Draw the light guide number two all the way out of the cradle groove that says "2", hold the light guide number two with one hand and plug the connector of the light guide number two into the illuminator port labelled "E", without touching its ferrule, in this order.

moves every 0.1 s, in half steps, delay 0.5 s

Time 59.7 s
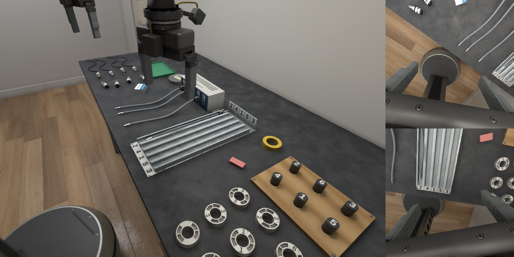C538 R485553354500600500582500442110e473446304 L410542429500600500582500442110e350440428

hold
B500500495
B500500483
B500500465
R502500496 B500500449
R503500493 B500500438
R500500494 L502500494 B500500432
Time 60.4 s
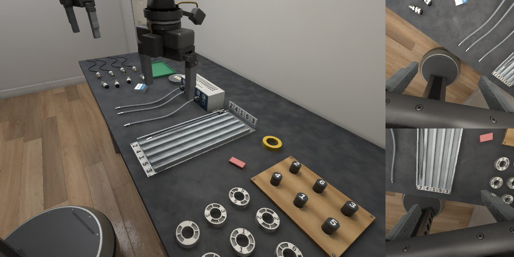C538 R485553354500600500582500442110e473446303 L410542429500600500582500442110e350440428

L501500496 B500500431
B500500434
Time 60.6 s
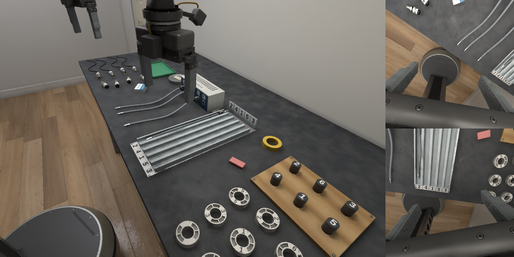C538 R485553345500600500578500437110e472446298 L415542425500600500578500437110e354440428

B500500444
B500500457
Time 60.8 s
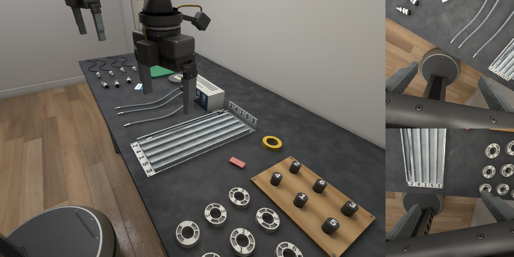C538 R486553330500600500571500430110e467446286 L423542417500600500572500430110e362440426

R500500502 L498500504 B500500473
R500500504 B502500488
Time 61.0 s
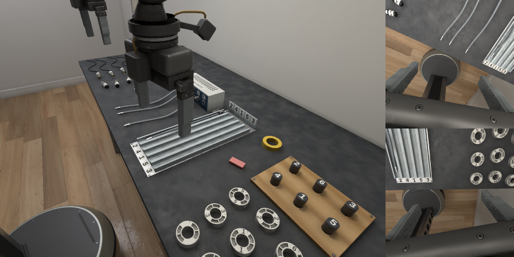C538 R484553315500600500564500423110e461446273 L431542407500600500564500423110e371440423

R500498506 L498500506 B509500494
L500500506 B522500490
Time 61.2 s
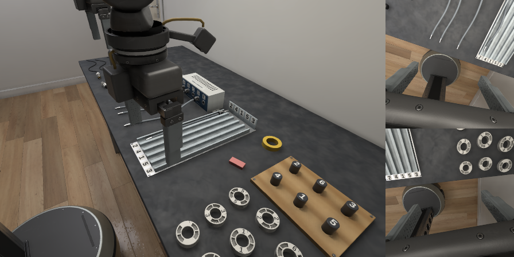C538 R482553306500600500559500419110e455446262 L435542401500600500559500419110e378440420

B536499482
B547499476
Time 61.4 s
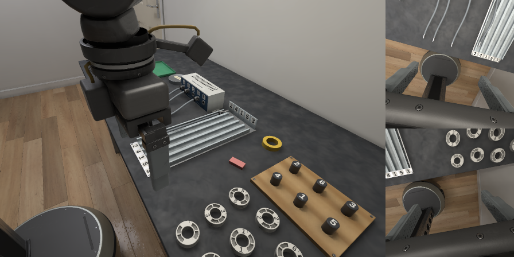C538 R480553299500600500555500417110e451446257 L438542397500600500555500417110e382440418

R510506500 L510504500 B556499472
B562498468
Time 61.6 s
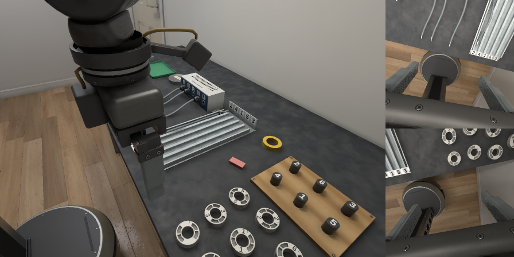C538 R480553299500600500555500416110e452446257 L438542397500600500555500416110e384440419

B564498465
B563498467
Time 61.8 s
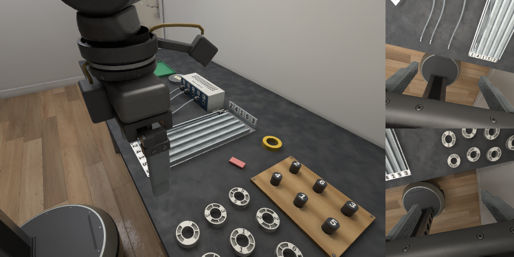C538 R487553300501600500552500414110e456446258 L448541399500600500552500414110e391440421

L500500498 B558498471
B549499474
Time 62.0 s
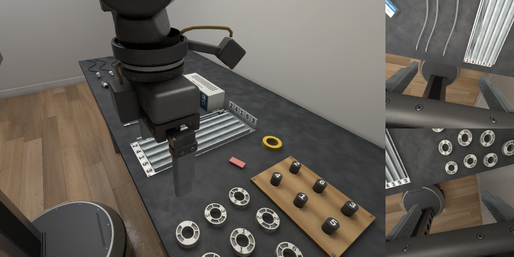C538 R494553300500600500549500413110e462446260 L458542400500600500549500413110e404440425

B539499480
B526500487
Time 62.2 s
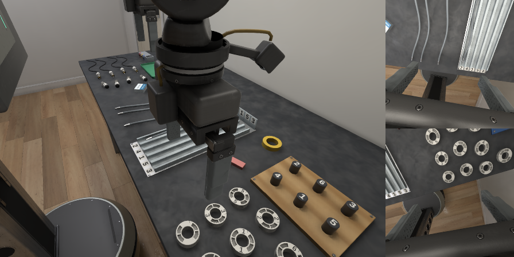C538 R505553299500600500544500410110e469446261 L476542402500600500544500410110e420440429

R492496499 L490496500 B512500494
hold
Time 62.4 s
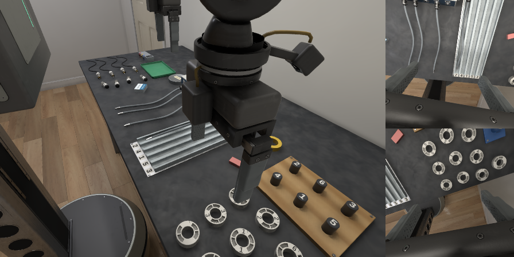C538 R514554298500600500539500408110e476446261 L489542402500600500540500408110e435440432

hold
hold
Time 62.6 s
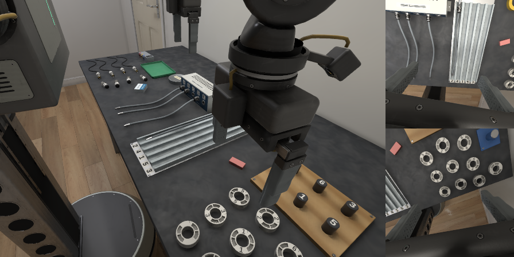C538 R519554298500600500538500407110e481446262 L496542402499600500538500407110e445440433

hold
hold
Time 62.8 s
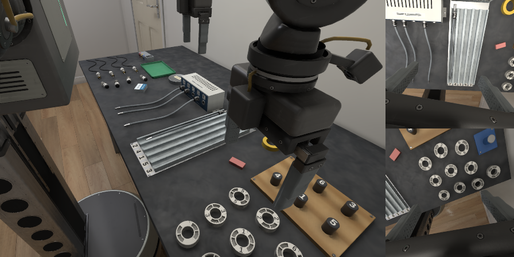C538 R521554298500600500537500407110e483446262 L499542402499600500537500407110e449440434

hold
R497498496
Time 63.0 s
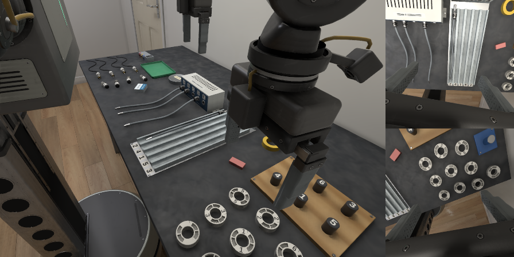C538 R519553298500600500537500407110e483446262 L498542402500600500537500407110e448440434

R497498492502504498500
R498498486502506498500
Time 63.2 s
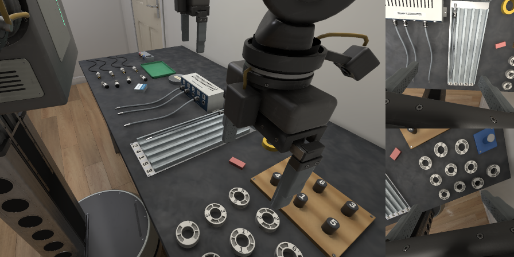C538 R519553298500600500537500407110e483446262 L498542402500600500537500407110e448440434

R496500478504508499500
R495500472504510499500
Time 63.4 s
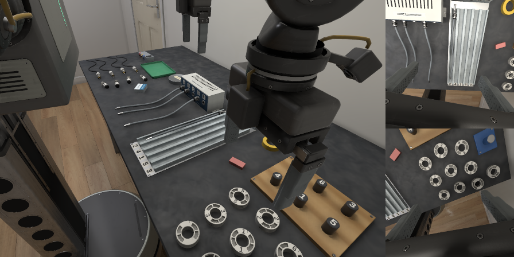C538 R520554298500600500537500407110e483446262 L499542402500600500537500407110e448440434

R492500469506514497500
R490502467506516497500
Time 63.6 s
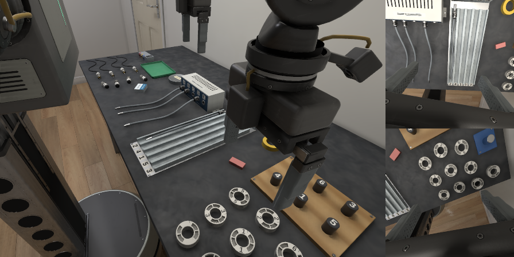C538 R520553297501600500536500407110e482447261 L498542402500600500537500407110e448440434

R488506466508516497500e466518457
R485510464510518498500
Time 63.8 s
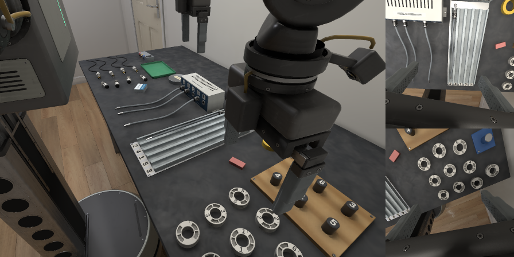C538 R519553295501600502533501406110e480447259 L498542402500600500537500407110e448440434

R484516466512518500500
R478522469512518500500
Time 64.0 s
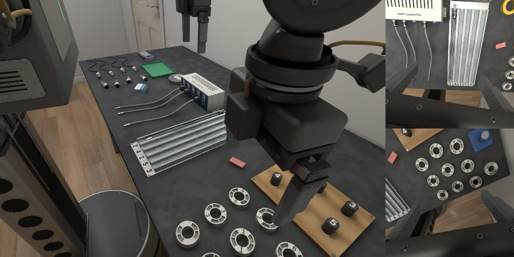C538 R519553292502600503529503404110e477449254 L498542402500600500537500407110e448440434

R475528476512518500500e463550444
R475534484514518501500e465560443
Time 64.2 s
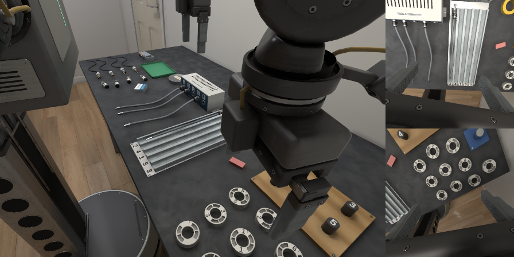C538 R517554287504600507522506403110e474451250 L498542402500600500537500407110e448440434

R475540494517516503500e470570446
R472546505519512505500e473576450
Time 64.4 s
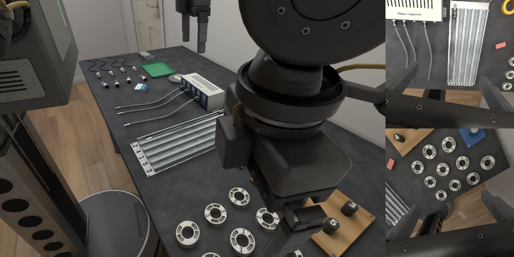C538 R516555284504599510516509402110e470454244 L498542402500600500537500407110e448440434

R473550517521510506500e480584455
R473550531521508506500e489590463
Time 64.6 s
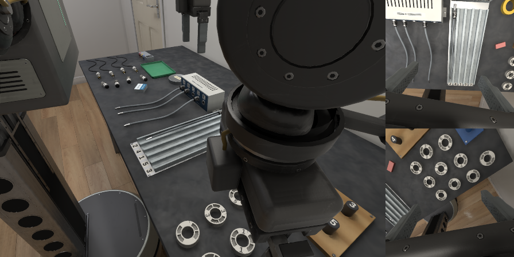C538 R513559281505599516508515402110e466459238 L498542402500600500537500407110e448440434

R474552545520504509500e503592471
R476550557520498509500e513594479
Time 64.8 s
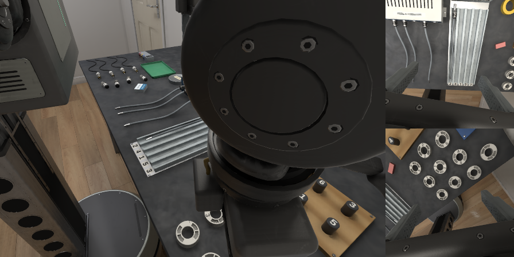C538 R511562281505598520504520402110e462466233 L498542402500600500537500407110e448440434

R478548569520496509500e523596490
R480544579519492507500e530594499
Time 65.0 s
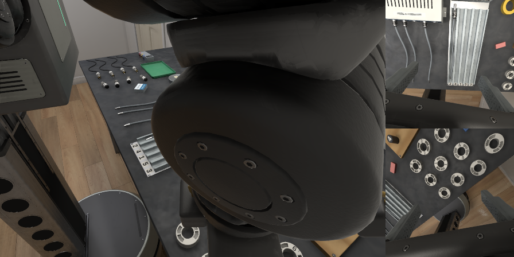C538 R507569283504595530499530405110e460475228 L498542402500600500537500407110e448440434

R481538585516486507500e546582510
R481530589513482506500
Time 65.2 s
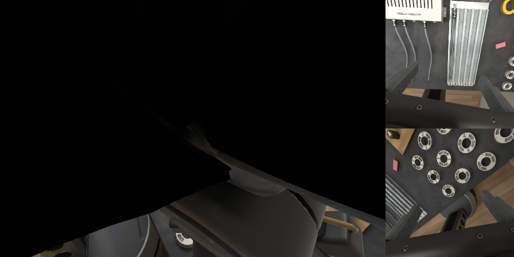C538 R504574288501593536497536407110e460484225 L498542402500600500537500407110e448440434

R479524589511480506500e562568527 Le500500502
R481518589509478503500e567556535
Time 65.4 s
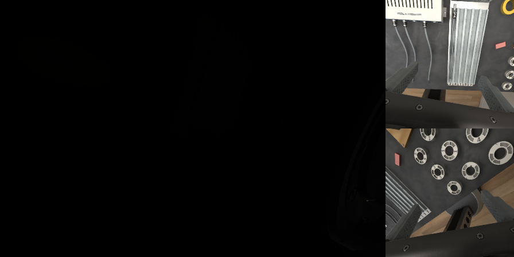C538 R502579296498590543498543410110e462494223 L498542402500600500537500407110e448440434

R483512588504474499500e578544547
R482508580500470498500e581526553
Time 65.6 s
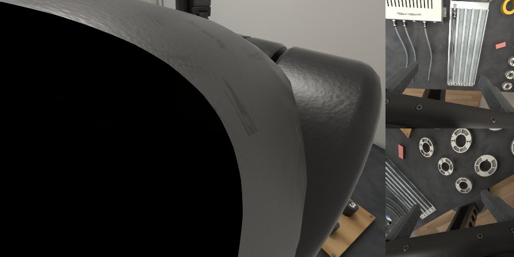C538 R500583304493588548502548412110e467503224 L498542402500600500537500407110e448440434

R485504566497470496500e575508554
R490500557495472495500e571498556
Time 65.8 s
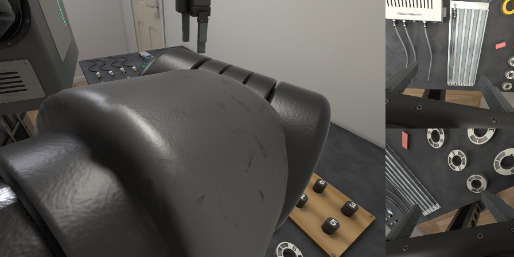C538 R499585311489586550505551414110e472510227 L498542402500600500537500407110e448440434

R492498544491472494500e570484561
R494498536488472490500e569474565
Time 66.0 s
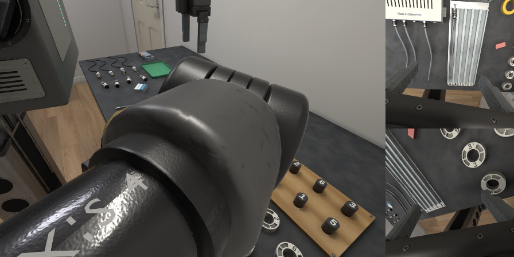C538 R497587322483585550515552416110e480515232 L498542402500600500537500407110e448440434

R500496524486474488500e560466562
R505494515483476487500e554456561
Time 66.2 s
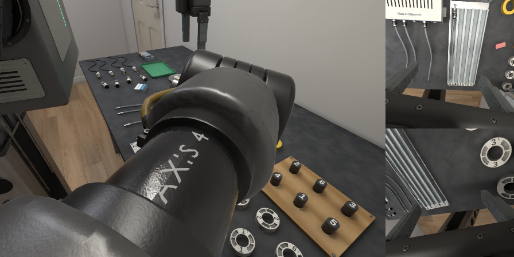C538 R495587327480586548523551417110e488516237 L498542402500600500537500407110e448440434

R509492506483478487500e545446557
R514490499483480485500e537444556
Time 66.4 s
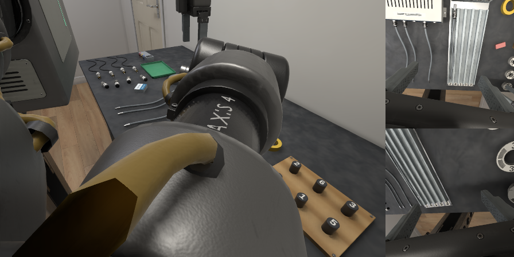C538 R495587332478587543532548419110e496515244 L498542402500600500537500407110e448440434

R517486493481482485500e531446549
R520486488481484485500e525444548
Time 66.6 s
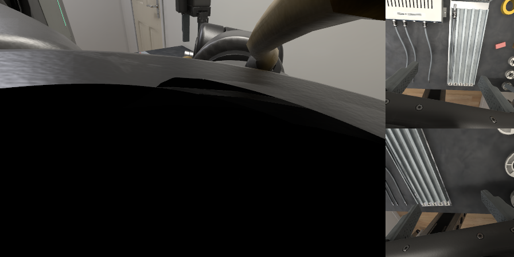C538 R494586335478590536542543420110e502512250 L498542402500600500537500407110e449440434

R522486486483486485500e517442548
R523484484483488485500e513442538
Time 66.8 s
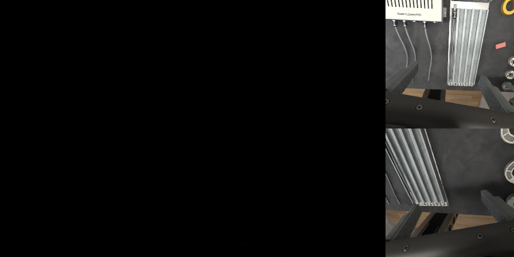C538 R495586336479593529550536421110e507507256 L498542402500600500537500407110e449440434

R523484484483492485500e511450537
R521484484485494486500e506454533
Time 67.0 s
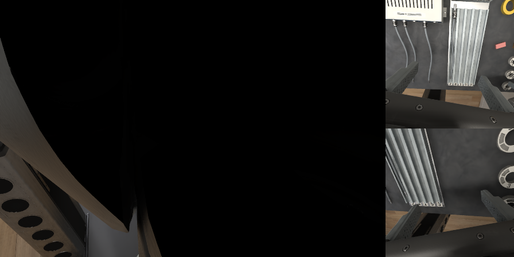C538 R497584335483596522557528423110e510501261 L498542402500600500537500407110e448440434

R520486484488494490500e503460526
R516488487490494492500e501470518
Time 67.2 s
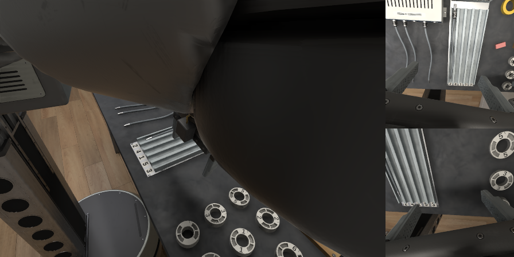C538 R500583334487598515563520425110e512495266 L498542402500600500537500407110e448440434

R514490489493496493500e499476518
R509494492495498495500
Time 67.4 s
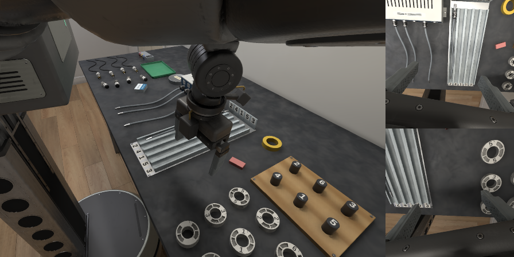C538 R502581332492599509566512426110e513490270 L498542402500600500537500407110e448440434

R505494495
R500498498498500498500
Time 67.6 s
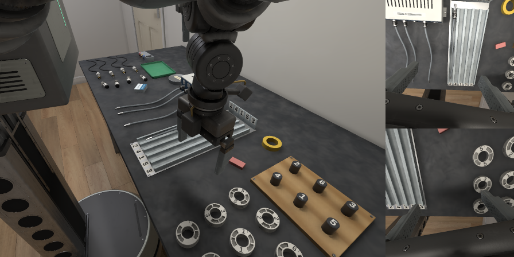C538 R505580330497600504568505427110e513485272 L498542402500600500537500407110e448440434

hold
R500500500
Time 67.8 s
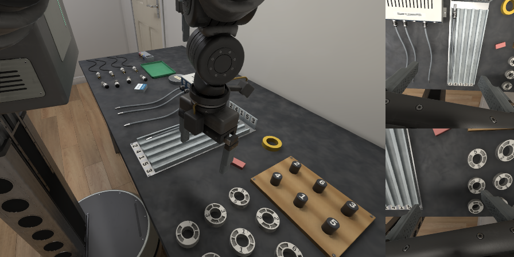C538 R506579329499600501569502428110e513483274 L498542402500600500537500407110e448440434

hold
R503500506500500500460 L498504498500500500460
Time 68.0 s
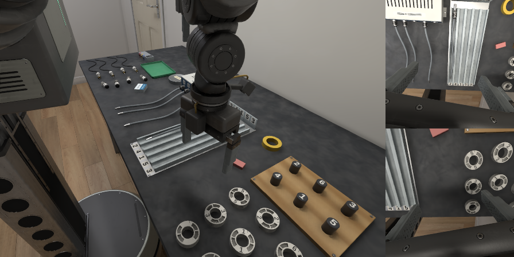C538 R506578328500600501569501428110e513482274 L498542402500600500537500407110e448440434

R516500523500502502460 L490520492500498500460
R532502545498504502460 L485540482500496500460
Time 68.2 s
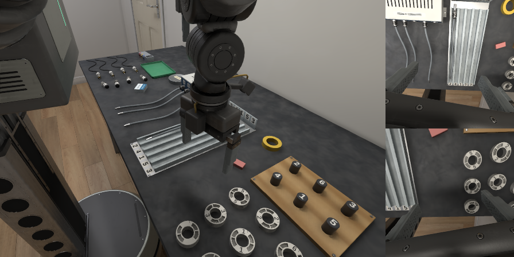C538 R506578328500600500569500428110e513482275 L498542402500600500537500407110e448440434

R549502570497506505460 L477564476500494500460e532534498
R557504591497506505460 L475580472500492500460e543548500
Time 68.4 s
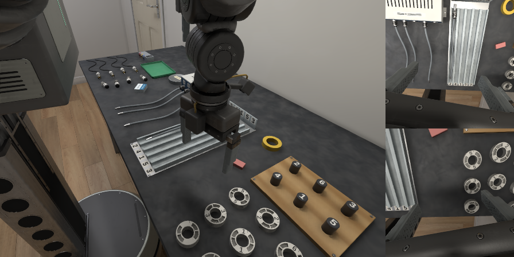C538 R506578328500600500569500428110e513482275 L498542402500600500537500407110e448440434

R559506603497506505469 L472588470500490500460e552562505
R553508604495508505500 L473588472500490500473e554570507
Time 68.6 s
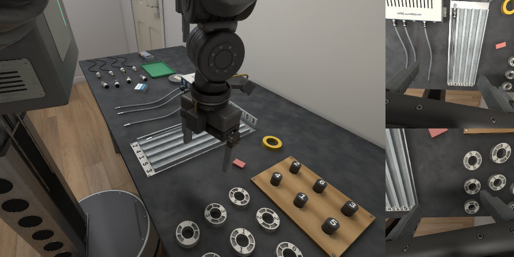C538 R508578330500600500569500428092e514482277 L497543401500600500537500407092e449441434

R545508606497508505500 L473588474500492500500e554580509
R538510607497508505500 L477588476500492498500e549582501
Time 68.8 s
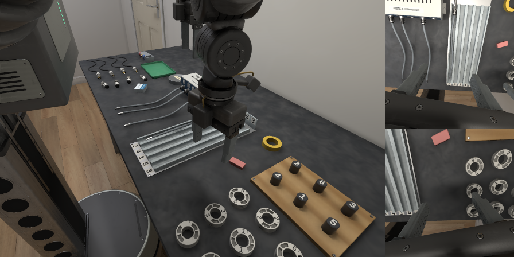C538 R512579337498600499568500426063e517481284 L495550398500600501539501408064e452444433

R528512609496508503500 L482592479500490498500e547590502
R519514615496508503500 L485592482500490500500e545598504
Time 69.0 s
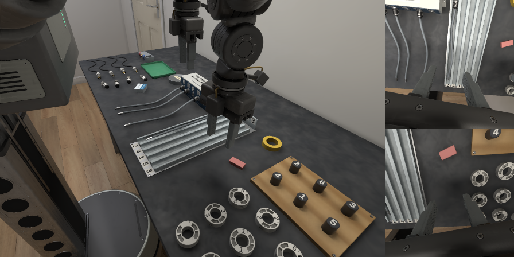C538 R520580350496600497565501424032e520482295 L492561395500600500543501410028e457450434

R504518615497506505500 L488582488498492500500e537594503
R492522615497506505500 L493568493500494500500e525570502
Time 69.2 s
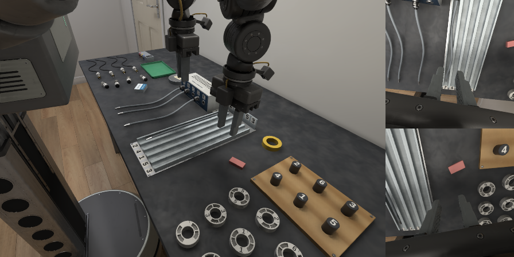C538 R523580358494600496563501423032e521483307 L490568393500600501545501411022e463458434

R475524610497508505500 L496552499500496498500e517558505
R462524602496508503500 L498536498500496498500e512548512
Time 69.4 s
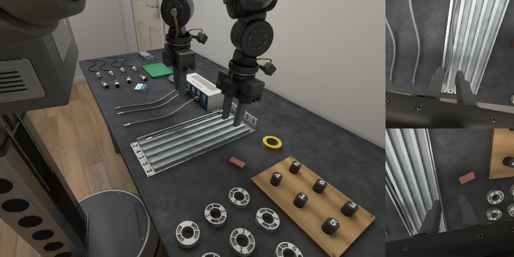C538 R527581369492600494561501421032e521484319 L488577390500600501548500412022e468467434

R455522587498506502500 L500518500e507532507
R456520571498506502500 L500506500
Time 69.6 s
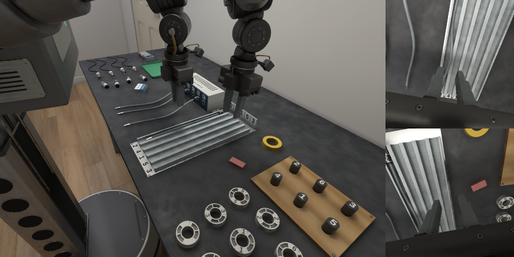C538 R527584384489599493559501419032e520487332 L487588389500600500551500414022e472477435

R464514549
R471512532500502502500
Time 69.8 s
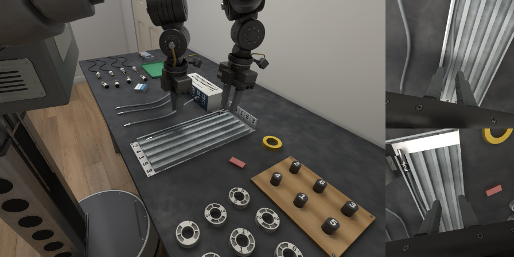C538 R525586393488599492557500418032e517490344 L486592389500600500552500415022e474483435

R484506515
hold
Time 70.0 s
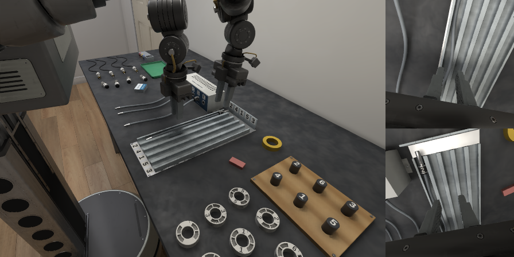C538 R520589404486599491555500416032e513494354 L486595389500600500553500415022e475487436

hold
L500502500
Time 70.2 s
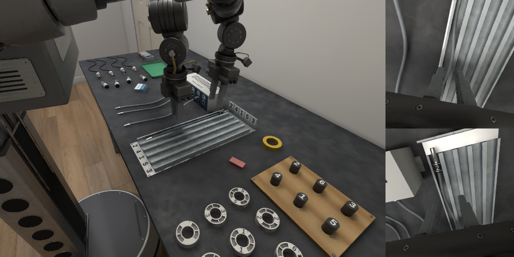C538 R516590409486599491553500415032e511496360 L486595389500600500553500415022e475487436

L500514500
L500528500
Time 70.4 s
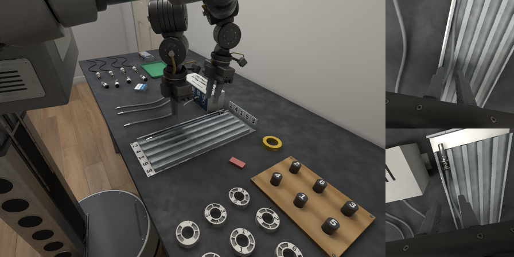C538 R515591410485598491553500415032e510497362 L486595389500600500553500415022e475487436

L500538500
L500542502e507542503
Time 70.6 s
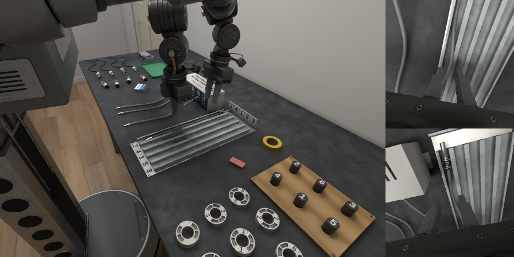C538 R515591410485598491553500415032e510497361 L486595389500600500553500415022e475487436

L500538500e507548505
L500530500e505544505
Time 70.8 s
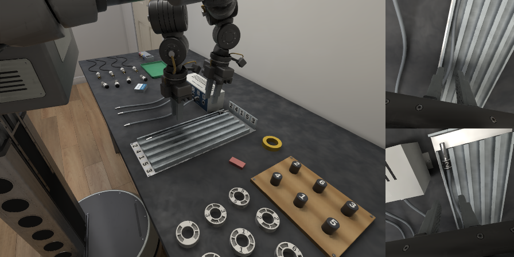C538 R515591410485598491553501415032e510497361 L486597388500600500553500415022e475488436

L502520500
L500514500
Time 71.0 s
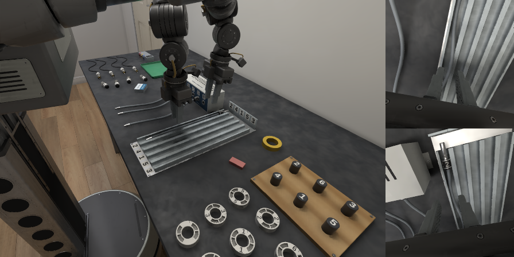C538 R515591410485598491553501415032e510497361 L486601389500600500553500415022e476491436

hold
hold
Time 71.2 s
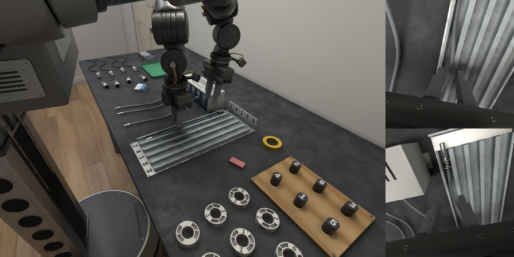C538 R515591410485598491553501415032e510497361 L486604389500600500553500415022e476496436

hold
L498500500500500500478
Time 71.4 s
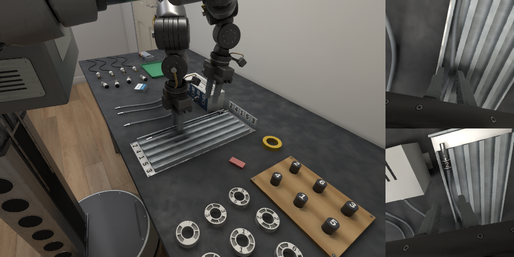C538 R515591410485598491553501415032e510497361 L486606389500600500553500415022e477500437

hold
hold
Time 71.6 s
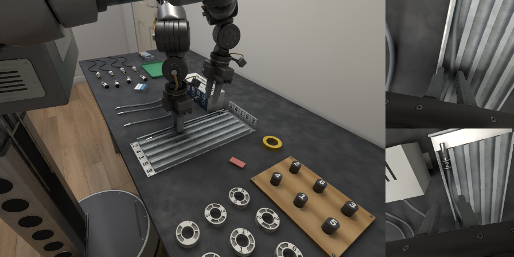C538 R515591410485598491553501415032e510497361 L486607389500600500553500415022e477500437

hold
hold
hold
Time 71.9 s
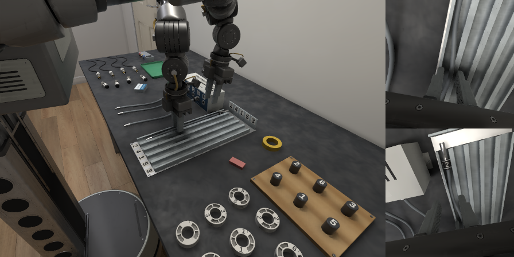C538 R515591410485598491553501415032e510497361 L486607389500600500553500415022e477500437

hold
hold
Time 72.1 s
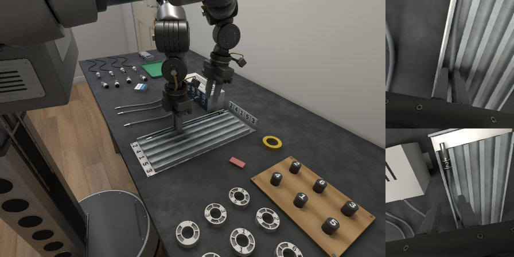C538 R515591410485598491553501415032e510497361 L486607389500600500553500415007e477500437

L498488498
R498500500498500500500 L495474497
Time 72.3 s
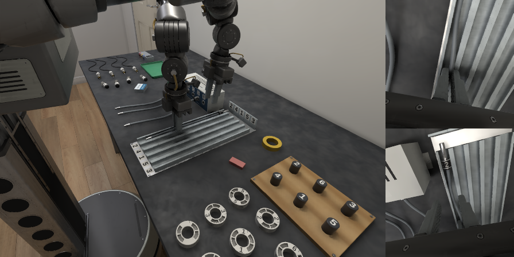C538 R515591410485598491553501415032e510497361 L486607389500600500553500415007e477500437

R493502495497500505500 L489460494
R486506488494500509500 L482450489
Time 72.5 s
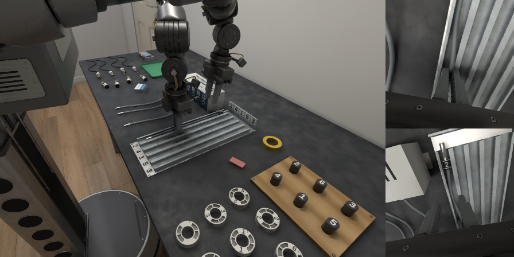C538 R515591410485598491553501415032e510497361 L486607389500600500553500415007e477500437

R478512480490500514500 L470444481
R473516476489500518500 L461444476
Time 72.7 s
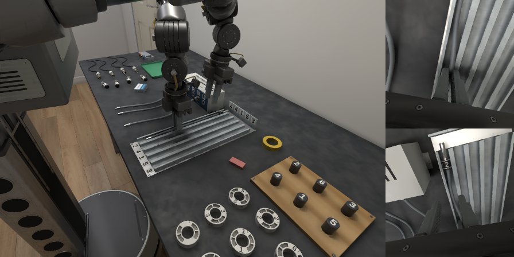C538 R515591410485598491553501415032e510497361 L486606389500600500553500415007e477500437

R474520478487500521500 L454452472
R474522478487500521500 L450458468
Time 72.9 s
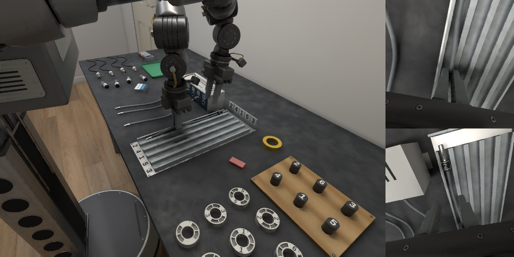C538 R514591410484598490553500415032e510497362 L485602388500600500553500415007e476497437

R477522484489500518500 L450470468
R481520487489500516500 L457478473
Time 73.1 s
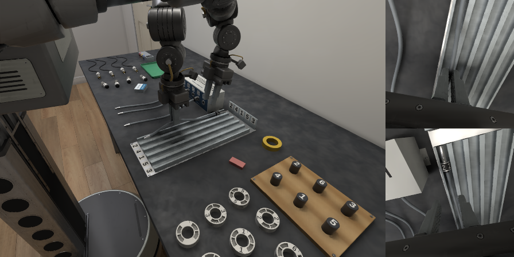C538 R512592408479597487553500415032e509499363 L483597386500600500553500415007e476492436

R486516492492500512500 L466486480
R491512496495500507500 L475490484
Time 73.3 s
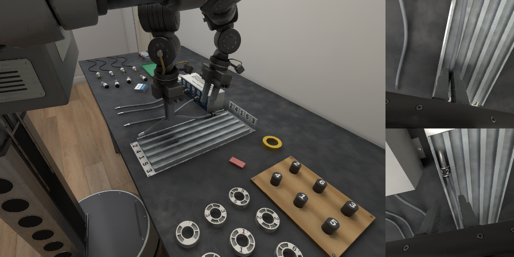C538 R509595405470594482553500415032e508501364 L477590382501600500553500415007e475488435

R495506497497500505500
L495498497
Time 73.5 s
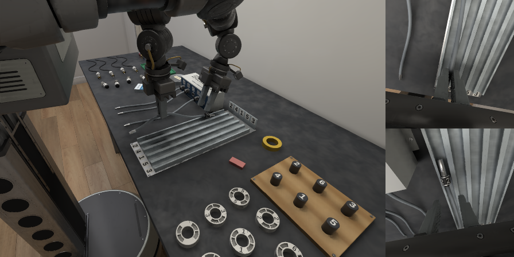C538 R507596404466592479553500415032e507504367 L473588380501600500553500415007e475486432

R500500500
hold
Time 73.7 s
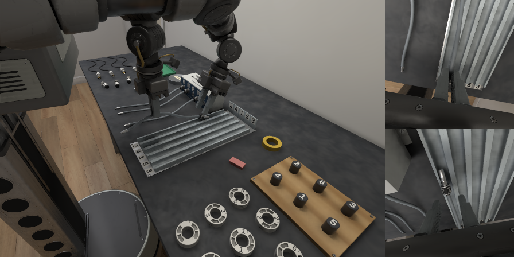C538 R506598403462589476553500415032e505507370 L469586378500600500553500415007e474485430

hold
R491510497502498498500
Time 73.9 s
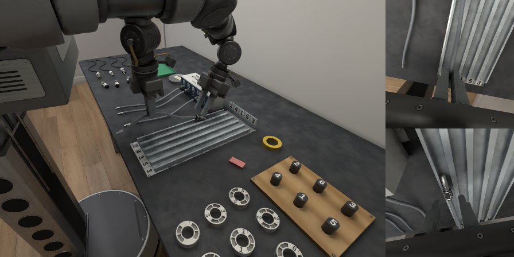C538 R505599402460588475553500415032e504508371 L467586377500600500553500415007e474484429

R485522495503496495500e517502481
R483528495503496495500e513506481
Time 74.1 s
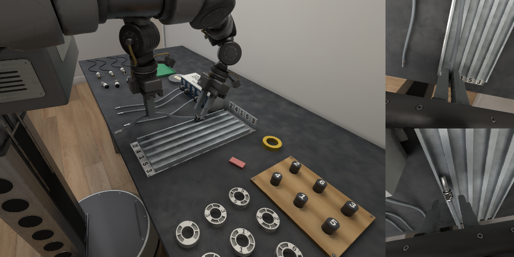C538 R505599402460588475553500415032e504508371 L467586377500600500553500415007e474484429

R487524494503496495500
R491518496
R495512497
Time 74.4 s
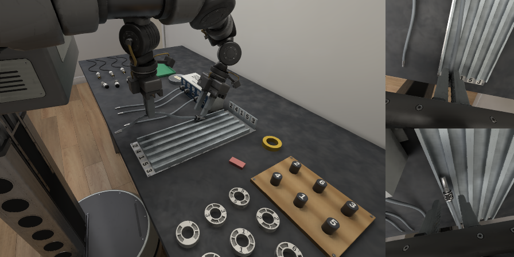C538 R505599402460588475553500415032e504509370 L467586377500600500553500415007e474484429

R498506498
hold
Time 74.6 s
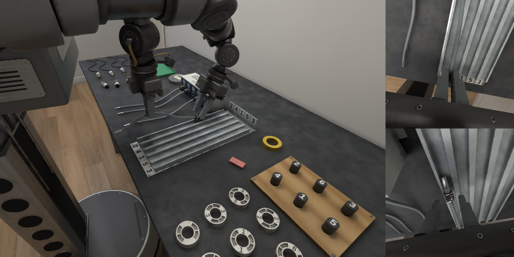C538 R503602402462589475555500416032e506509368 L467586377500600500553500415007e474484429

hold
R500500500500500500468
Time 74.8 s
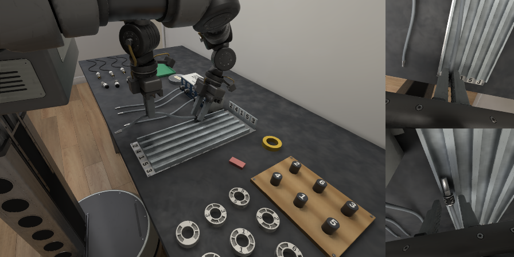C538 R502604401464590476556500417032e507510367 L467586377500600500553500415007e474484429

hold
hold
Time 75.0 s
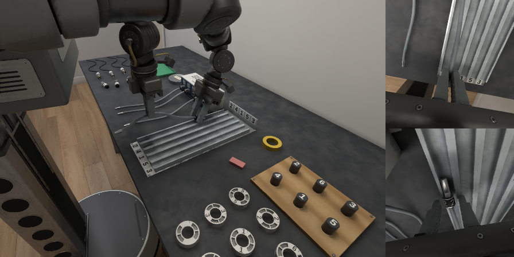C538 R502606401464590476556500417032e507511367 L467586377500600500553500415007e474484429

hold
hold
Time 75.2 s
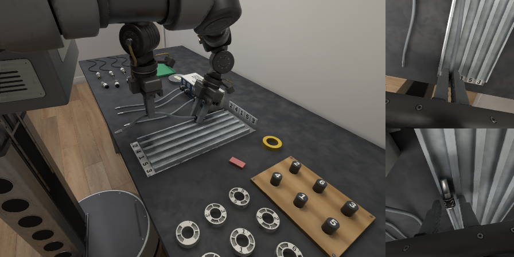C538 R502606401464590476556500417032e507511367 L467586377500600500553500415007e474484429

hold
hold
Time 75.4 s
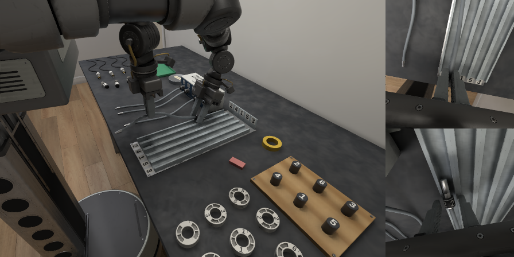C538 R502606401464590476556500417022e507511367 L467586377500600500553500415007e474484429

hold
R500496500505500493500 L504500501
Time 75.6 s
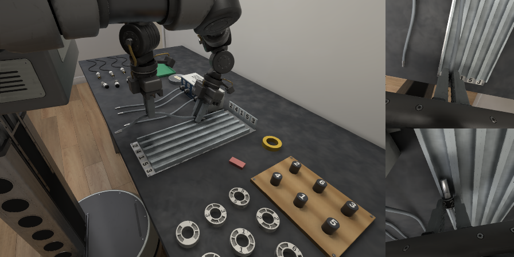C538 R502606401464590476556500417016e507511367 L467586377500600500553500415007e474484429

R500490500511500484500 L505500503
R500486502515502479500 L500502502
R499484506518502476500 L494506503
R497486517520504478500 L488512512498500498500
R493488530523504482500 L484516525495500497500
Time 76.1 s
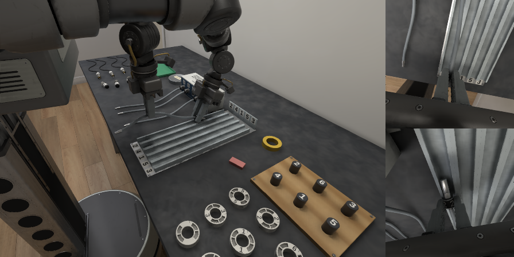C538 R502606401465591477556500417016e508510366 L467586377500600500553500415007e474484429

R490496545526506485500 L477524543491500496500
R486502555528504487500e508506486 L475530555491500494500
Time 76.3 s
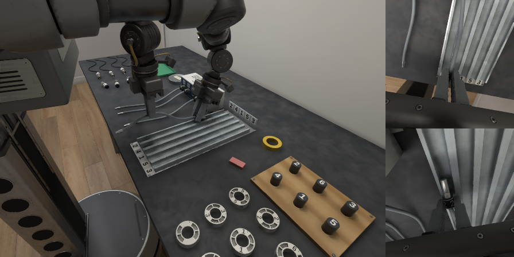C538 R502605401471594480556500417016e511508361 L468586377500600500553500415007e474485429

R484506558527504491500e505512493 L476534561491500494500
R486508555525502493500e502516498 L478536557491500494500
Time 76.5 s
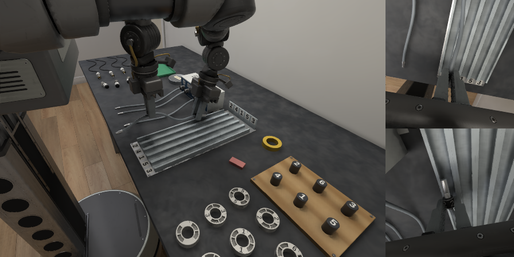C538 R502603402479597487555501417016e514506356 L467587377500600500553500415007e474485430

R488512545520502496500e500520500 L482534546491500496500
R490512534514502499500e498516502 L488526535493500497500
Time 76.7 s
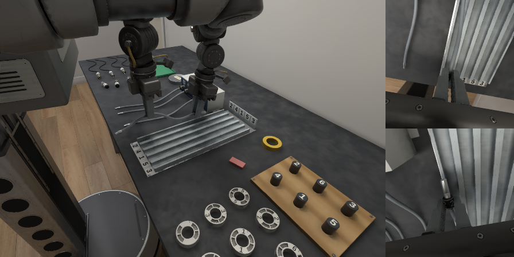C538 R501602405485599495554505416016e515506354 L465588380502600498553497415007e475487435

R493510519508500501500 L493518519498500498500
R498504511 L497508509500500498500
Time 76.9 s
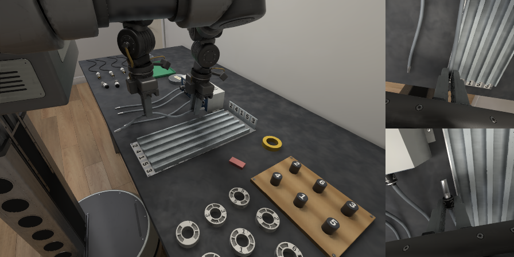C538 R499603413490599508553512416016e515507353 L462593388505600493553492415007e475491442

L498506502
hold
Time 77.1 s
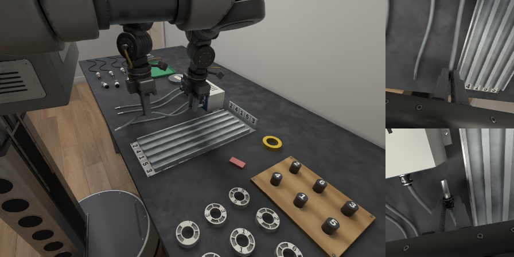C538 R498603417491599514552517416016e515508353 L460596392506599490553489416007e475495448

hold
hold
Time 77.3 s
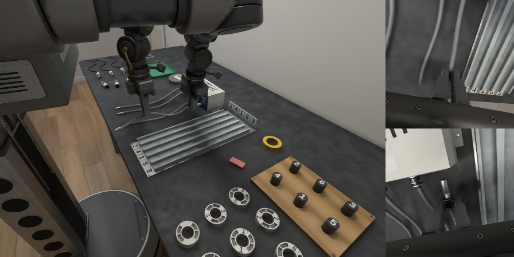C538 R497605420491598518552520417016e515510353 L459598396507599488553486416007e475497452

L502498502
R504498501 L505498503
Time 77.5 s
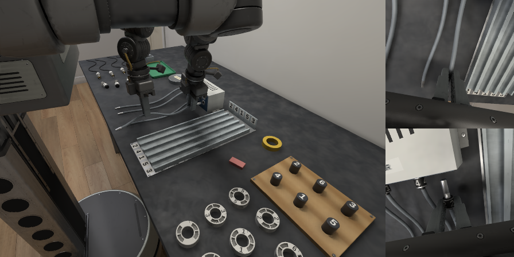C538 R497605421491598519552521417016e515510354 L459599396507599488552486416007e475498452

R507498503 L507500505
R509500504 L509500504
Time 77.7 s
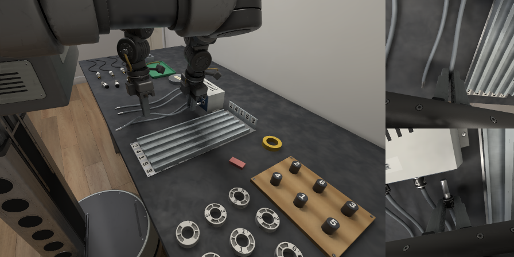C538 R497605421491598519552521417016e515510354 L459599396507599488552486416007e475498452

R509500506 L509500506
R509500506 L509500506
R509500506 L509500506
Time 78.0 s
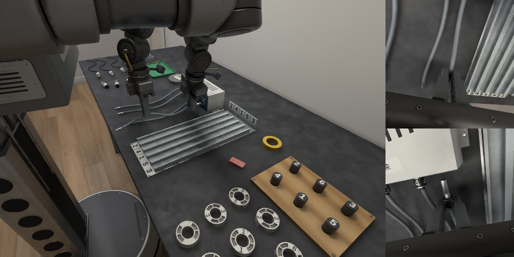C538 R497605421491598519552521417016e515510354 L459599396507599488552486416007e474498452

R509500504 L509500506e498496511
R509500504 L511500506e498494511
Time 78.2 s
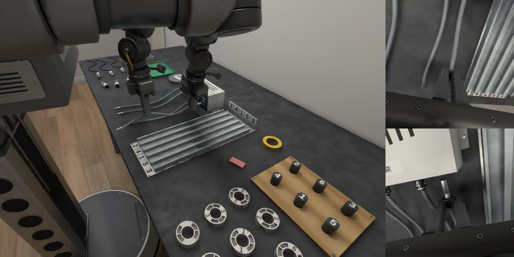C538 R498605421491598519552521417016e515510354 L460599397507599488552486416007e474498453

R509500506 L511500506e498496511
R509500506 L509500506e498498511
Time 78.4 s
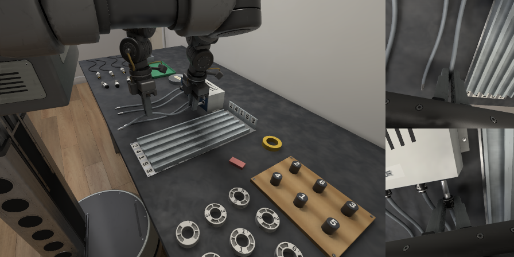C538 R500605422491598519552521417016e515510354 L461599398507599488552486416007e474498454

R509500506 L509498506e498496511
R509498506 L509498506e498496511
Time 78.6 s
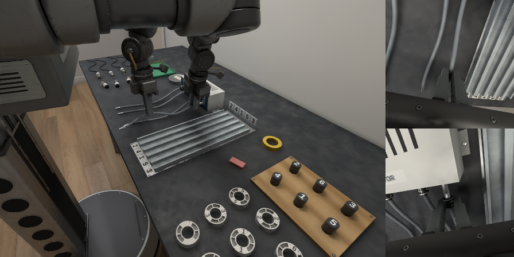C538 R500605422491598519552520417016e514510355 L462599398507599488552486416007e474498455

R509500506 L511500506e498498511
R512500508 L511502506e498498511
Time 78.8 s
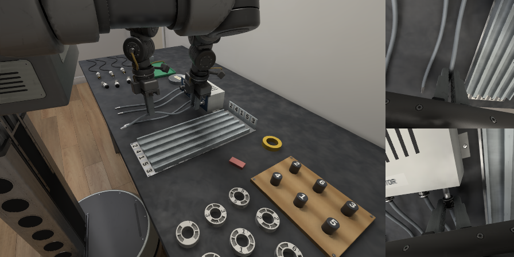C538 R501605423491598519552521417016e514510355 L463599399507599488552486416007e473497456

R512500508 L511500506
R512500508 L509500506
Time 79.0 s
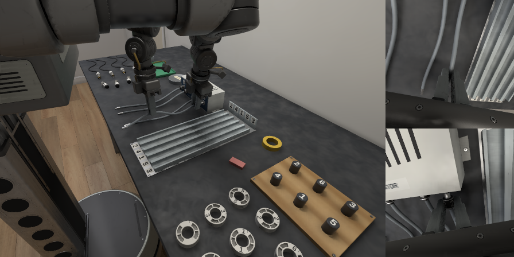C538 R502605424491598519552521417016e514510356 L464599399507599488552486416007e473497457

R514500510 L509500506
R516500511 L509500506
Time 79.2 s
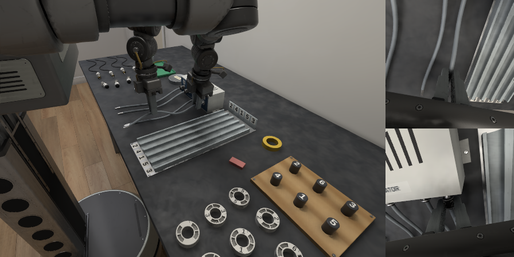C538 R503605424491598519552520417016e514510356 L465599400507599488552486416007e473497458

R516500509 L507500507
R514500510
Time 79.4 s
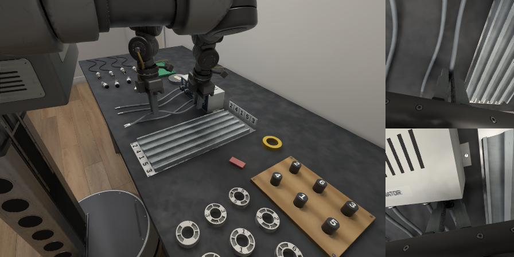C538 R504605425491598519552520417016e513510356 L466599400507599488552486416007e473497459

R512500508
R516500509
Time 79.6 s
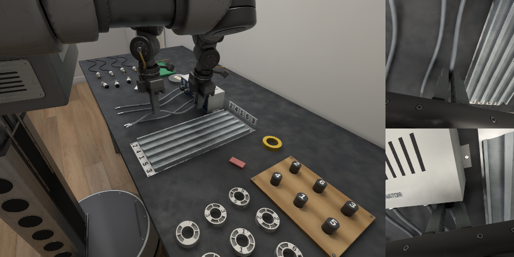C538 R504605425491598518552520417016e513511357 L467599401507599488552486416007e472497460

R519500513
R502502502500500500500
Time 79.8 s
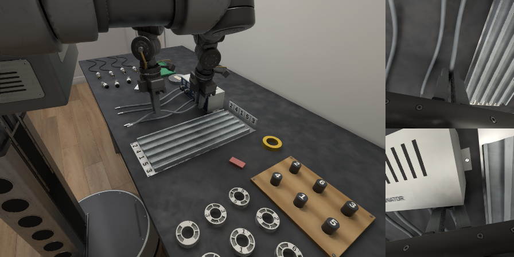C538 R506605426491598518552520417016e513511358 L468599401507599488552486416007e472497460

R500500500502500498500
hold
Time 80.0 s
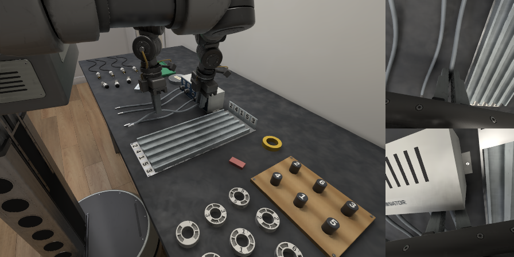C538 R506605426490598518552520417016e513511358 L468599402507599488552486416007e472497460

hold
hold
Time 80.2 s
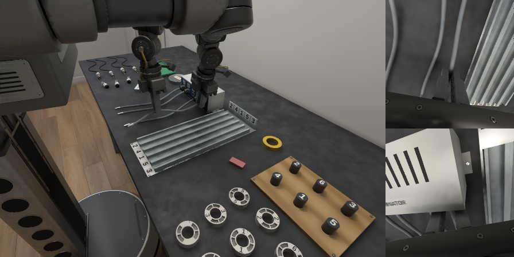C538 R507605426490598518552520417017e512511359 L467599402508599489552486416007e472497460

hold
R498498500502502500500
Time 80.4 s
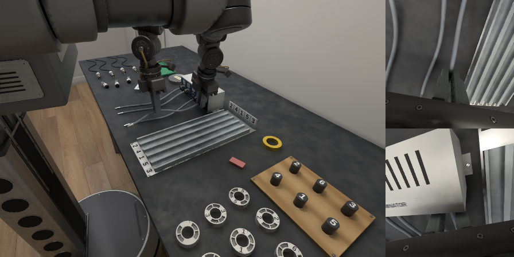C538 R507605426490598518552520417017e513511358 L468599402507599488552486416007e472497460

hold
R498498498
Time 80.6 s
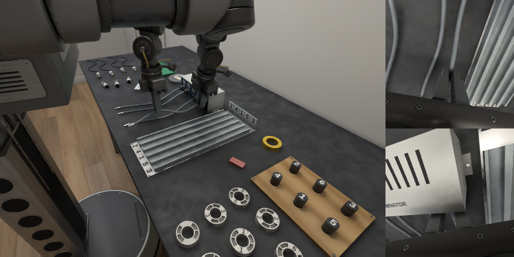C538 R507605426491598518553520417016e513511358 L468599402507599488552486416007e472497460

hold
hold
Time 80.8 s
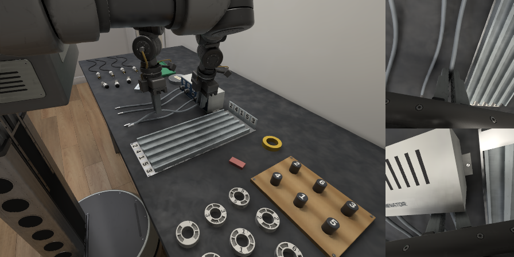C538 R507605426491598518553520417016e513511358 L468599402507599488552486416007e472497460

R498500500
hold
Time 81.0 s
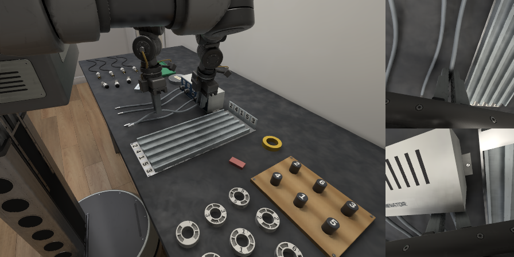C538 R507605427491598519552521417016e513511357 L468599402507599488552486416007e472497460

hold
hold
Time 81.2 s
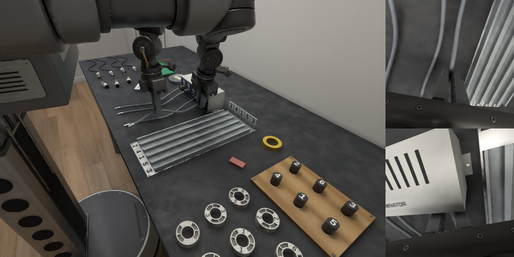C538 R507605427491598519552521417016e513511357 L468599402507599488552486416007e472497460

R500500500
hold
hold
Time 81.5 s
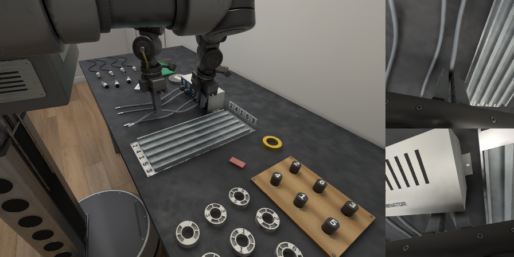C538 R507605427491598519552521417016e513511357 L468599402507599488552486416007e472497460

hold
R500500500500500500512 L502512500502500502500
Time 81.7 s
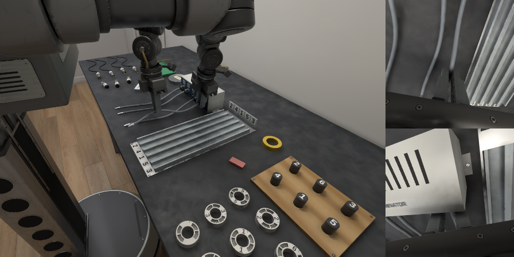C538 R507605427491598519552521417016e513511357 L468599402507599488552486416007e472497460

L502526498504500501500
L501536496505500503500
L501538496505500503500
L502536498505500503500
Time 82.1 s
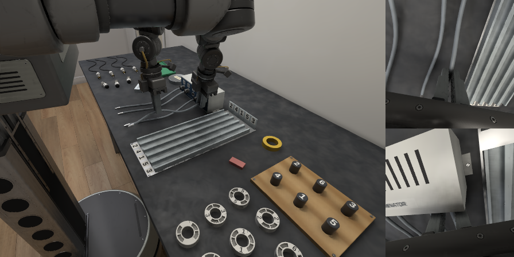C538 R507605427491598519552521417016e513511357 L468599402507599488552486416007e472497460

R500498500 L500530500504500501500
R499488496 L500522500
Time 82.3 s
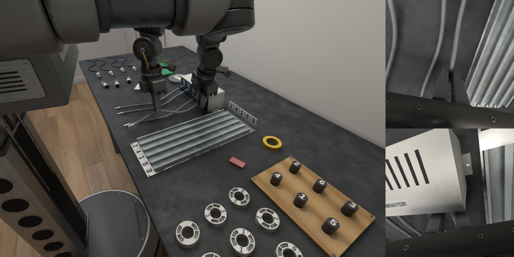C538 R507605427491598519552521417028e513511357 L468603402506599490553488416007e473499459

R499472494 L500514500502500502513
R502446489 L500508500
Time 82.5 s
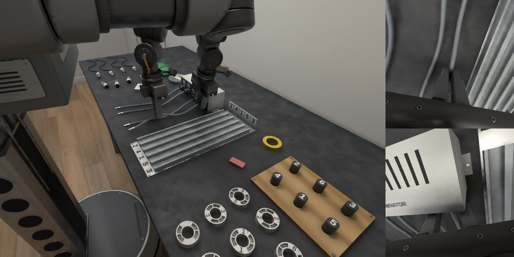C538 R507605427491598519552521417028e513511357 L468607401505600492553491416007e474502457

R506424487
R508414486498500502500
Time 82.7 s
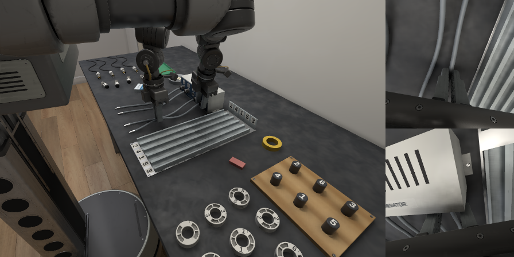C538 R507605427491598519552521417028e513511357 L468609401504600493553492415007e474505456

R508420490e501440486 L500496500
R509436496 L500486500
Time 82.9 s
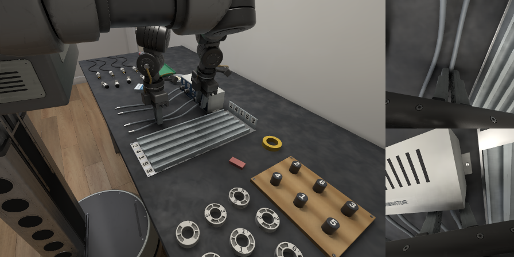C538 R507603426491598519552521417028e514509356 L468611401504600494553493415007e474506455

R508454499 L500474500
R504474499 L498456498
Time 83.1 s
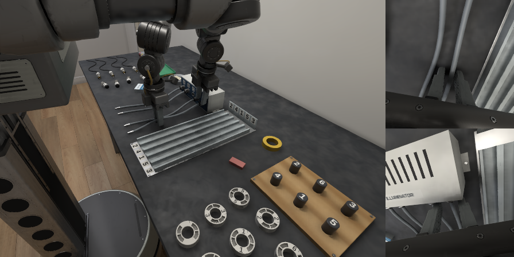C538 R507595425491598519552521417028e515504354 L468611401503600494553493415020e475507455

L495440497
L493428495
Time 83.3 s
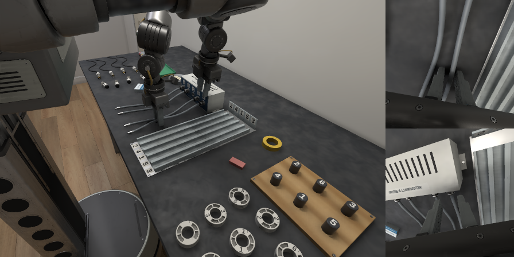C538 R508587424490598519552521417028e515498352 L468611401503600494553493415020e475506455

L491422494e490426492
R500500500 L489428494
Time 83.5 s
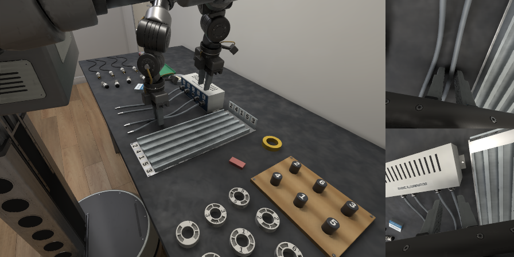C538 R509582423490598519552521417028e515495352 L468608401504600494553493415020e474504455

L489440494
L491454496
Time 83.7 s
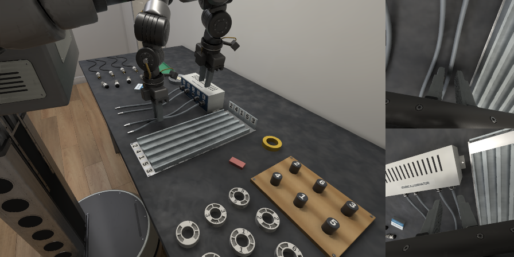C538 R509580423490598518552521417028e515494351 L468601401504600494553493415020e474499455

L493466497
L496484499500500500500
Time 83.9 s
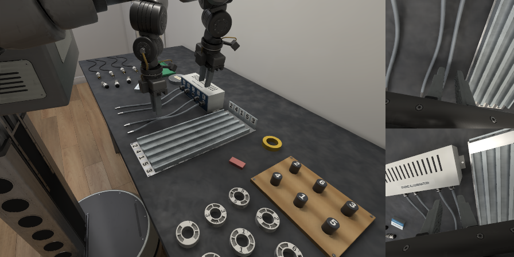C538 R509580423490598518552521417028e515494351 L467594400504600494553493415020e473492455

hold
hold
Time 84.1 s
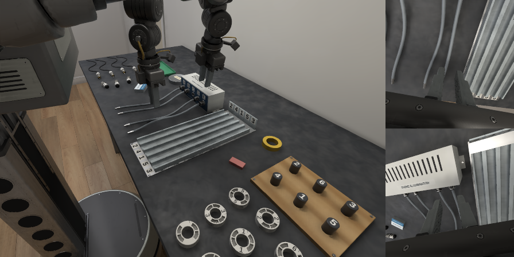C538 R509580423490598518552521417028e515494352 L466588400504600494553493415020e472486455

hold
hold
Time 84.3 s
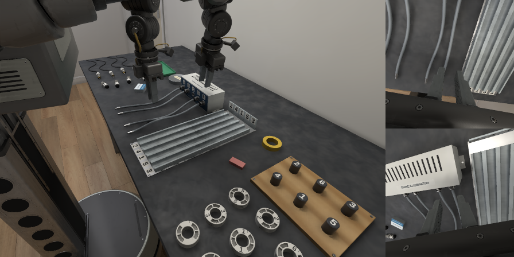C538 R509580423490598518552521417028e515494352 L465584399504600494553493415020e471482454

hold
hold
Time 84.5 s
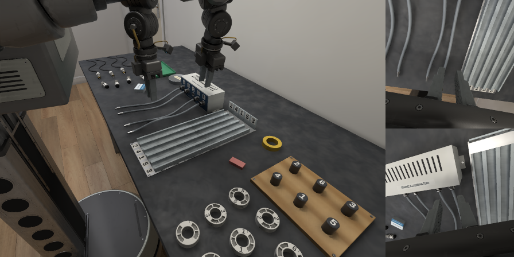C538 R509580423490598518552521417028e515494352 L465583399504600494553493415020e471482454

hold
hold
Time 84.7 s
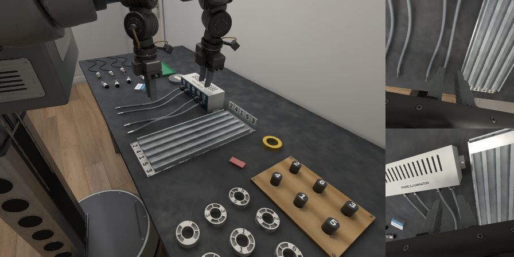C538 R509580423490598518552521417028e515494352 L465584399504600494553493415020e471482454

hold
hold
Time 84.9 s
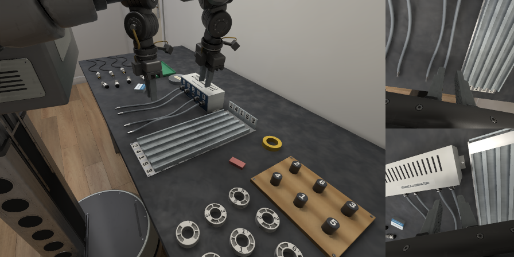C538 R509580423490598518552521417028e515494352 L465584399504600494553493415020e471482454

hold
hold
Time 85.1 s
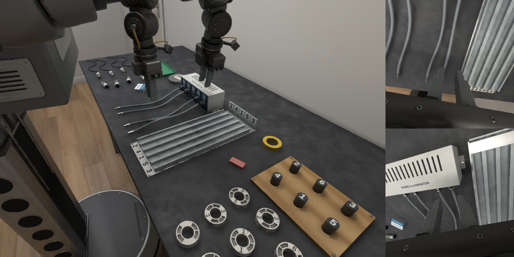C538 R509580423490598518552521417028e515494352 L465584399504600494553493415020e471482454

done
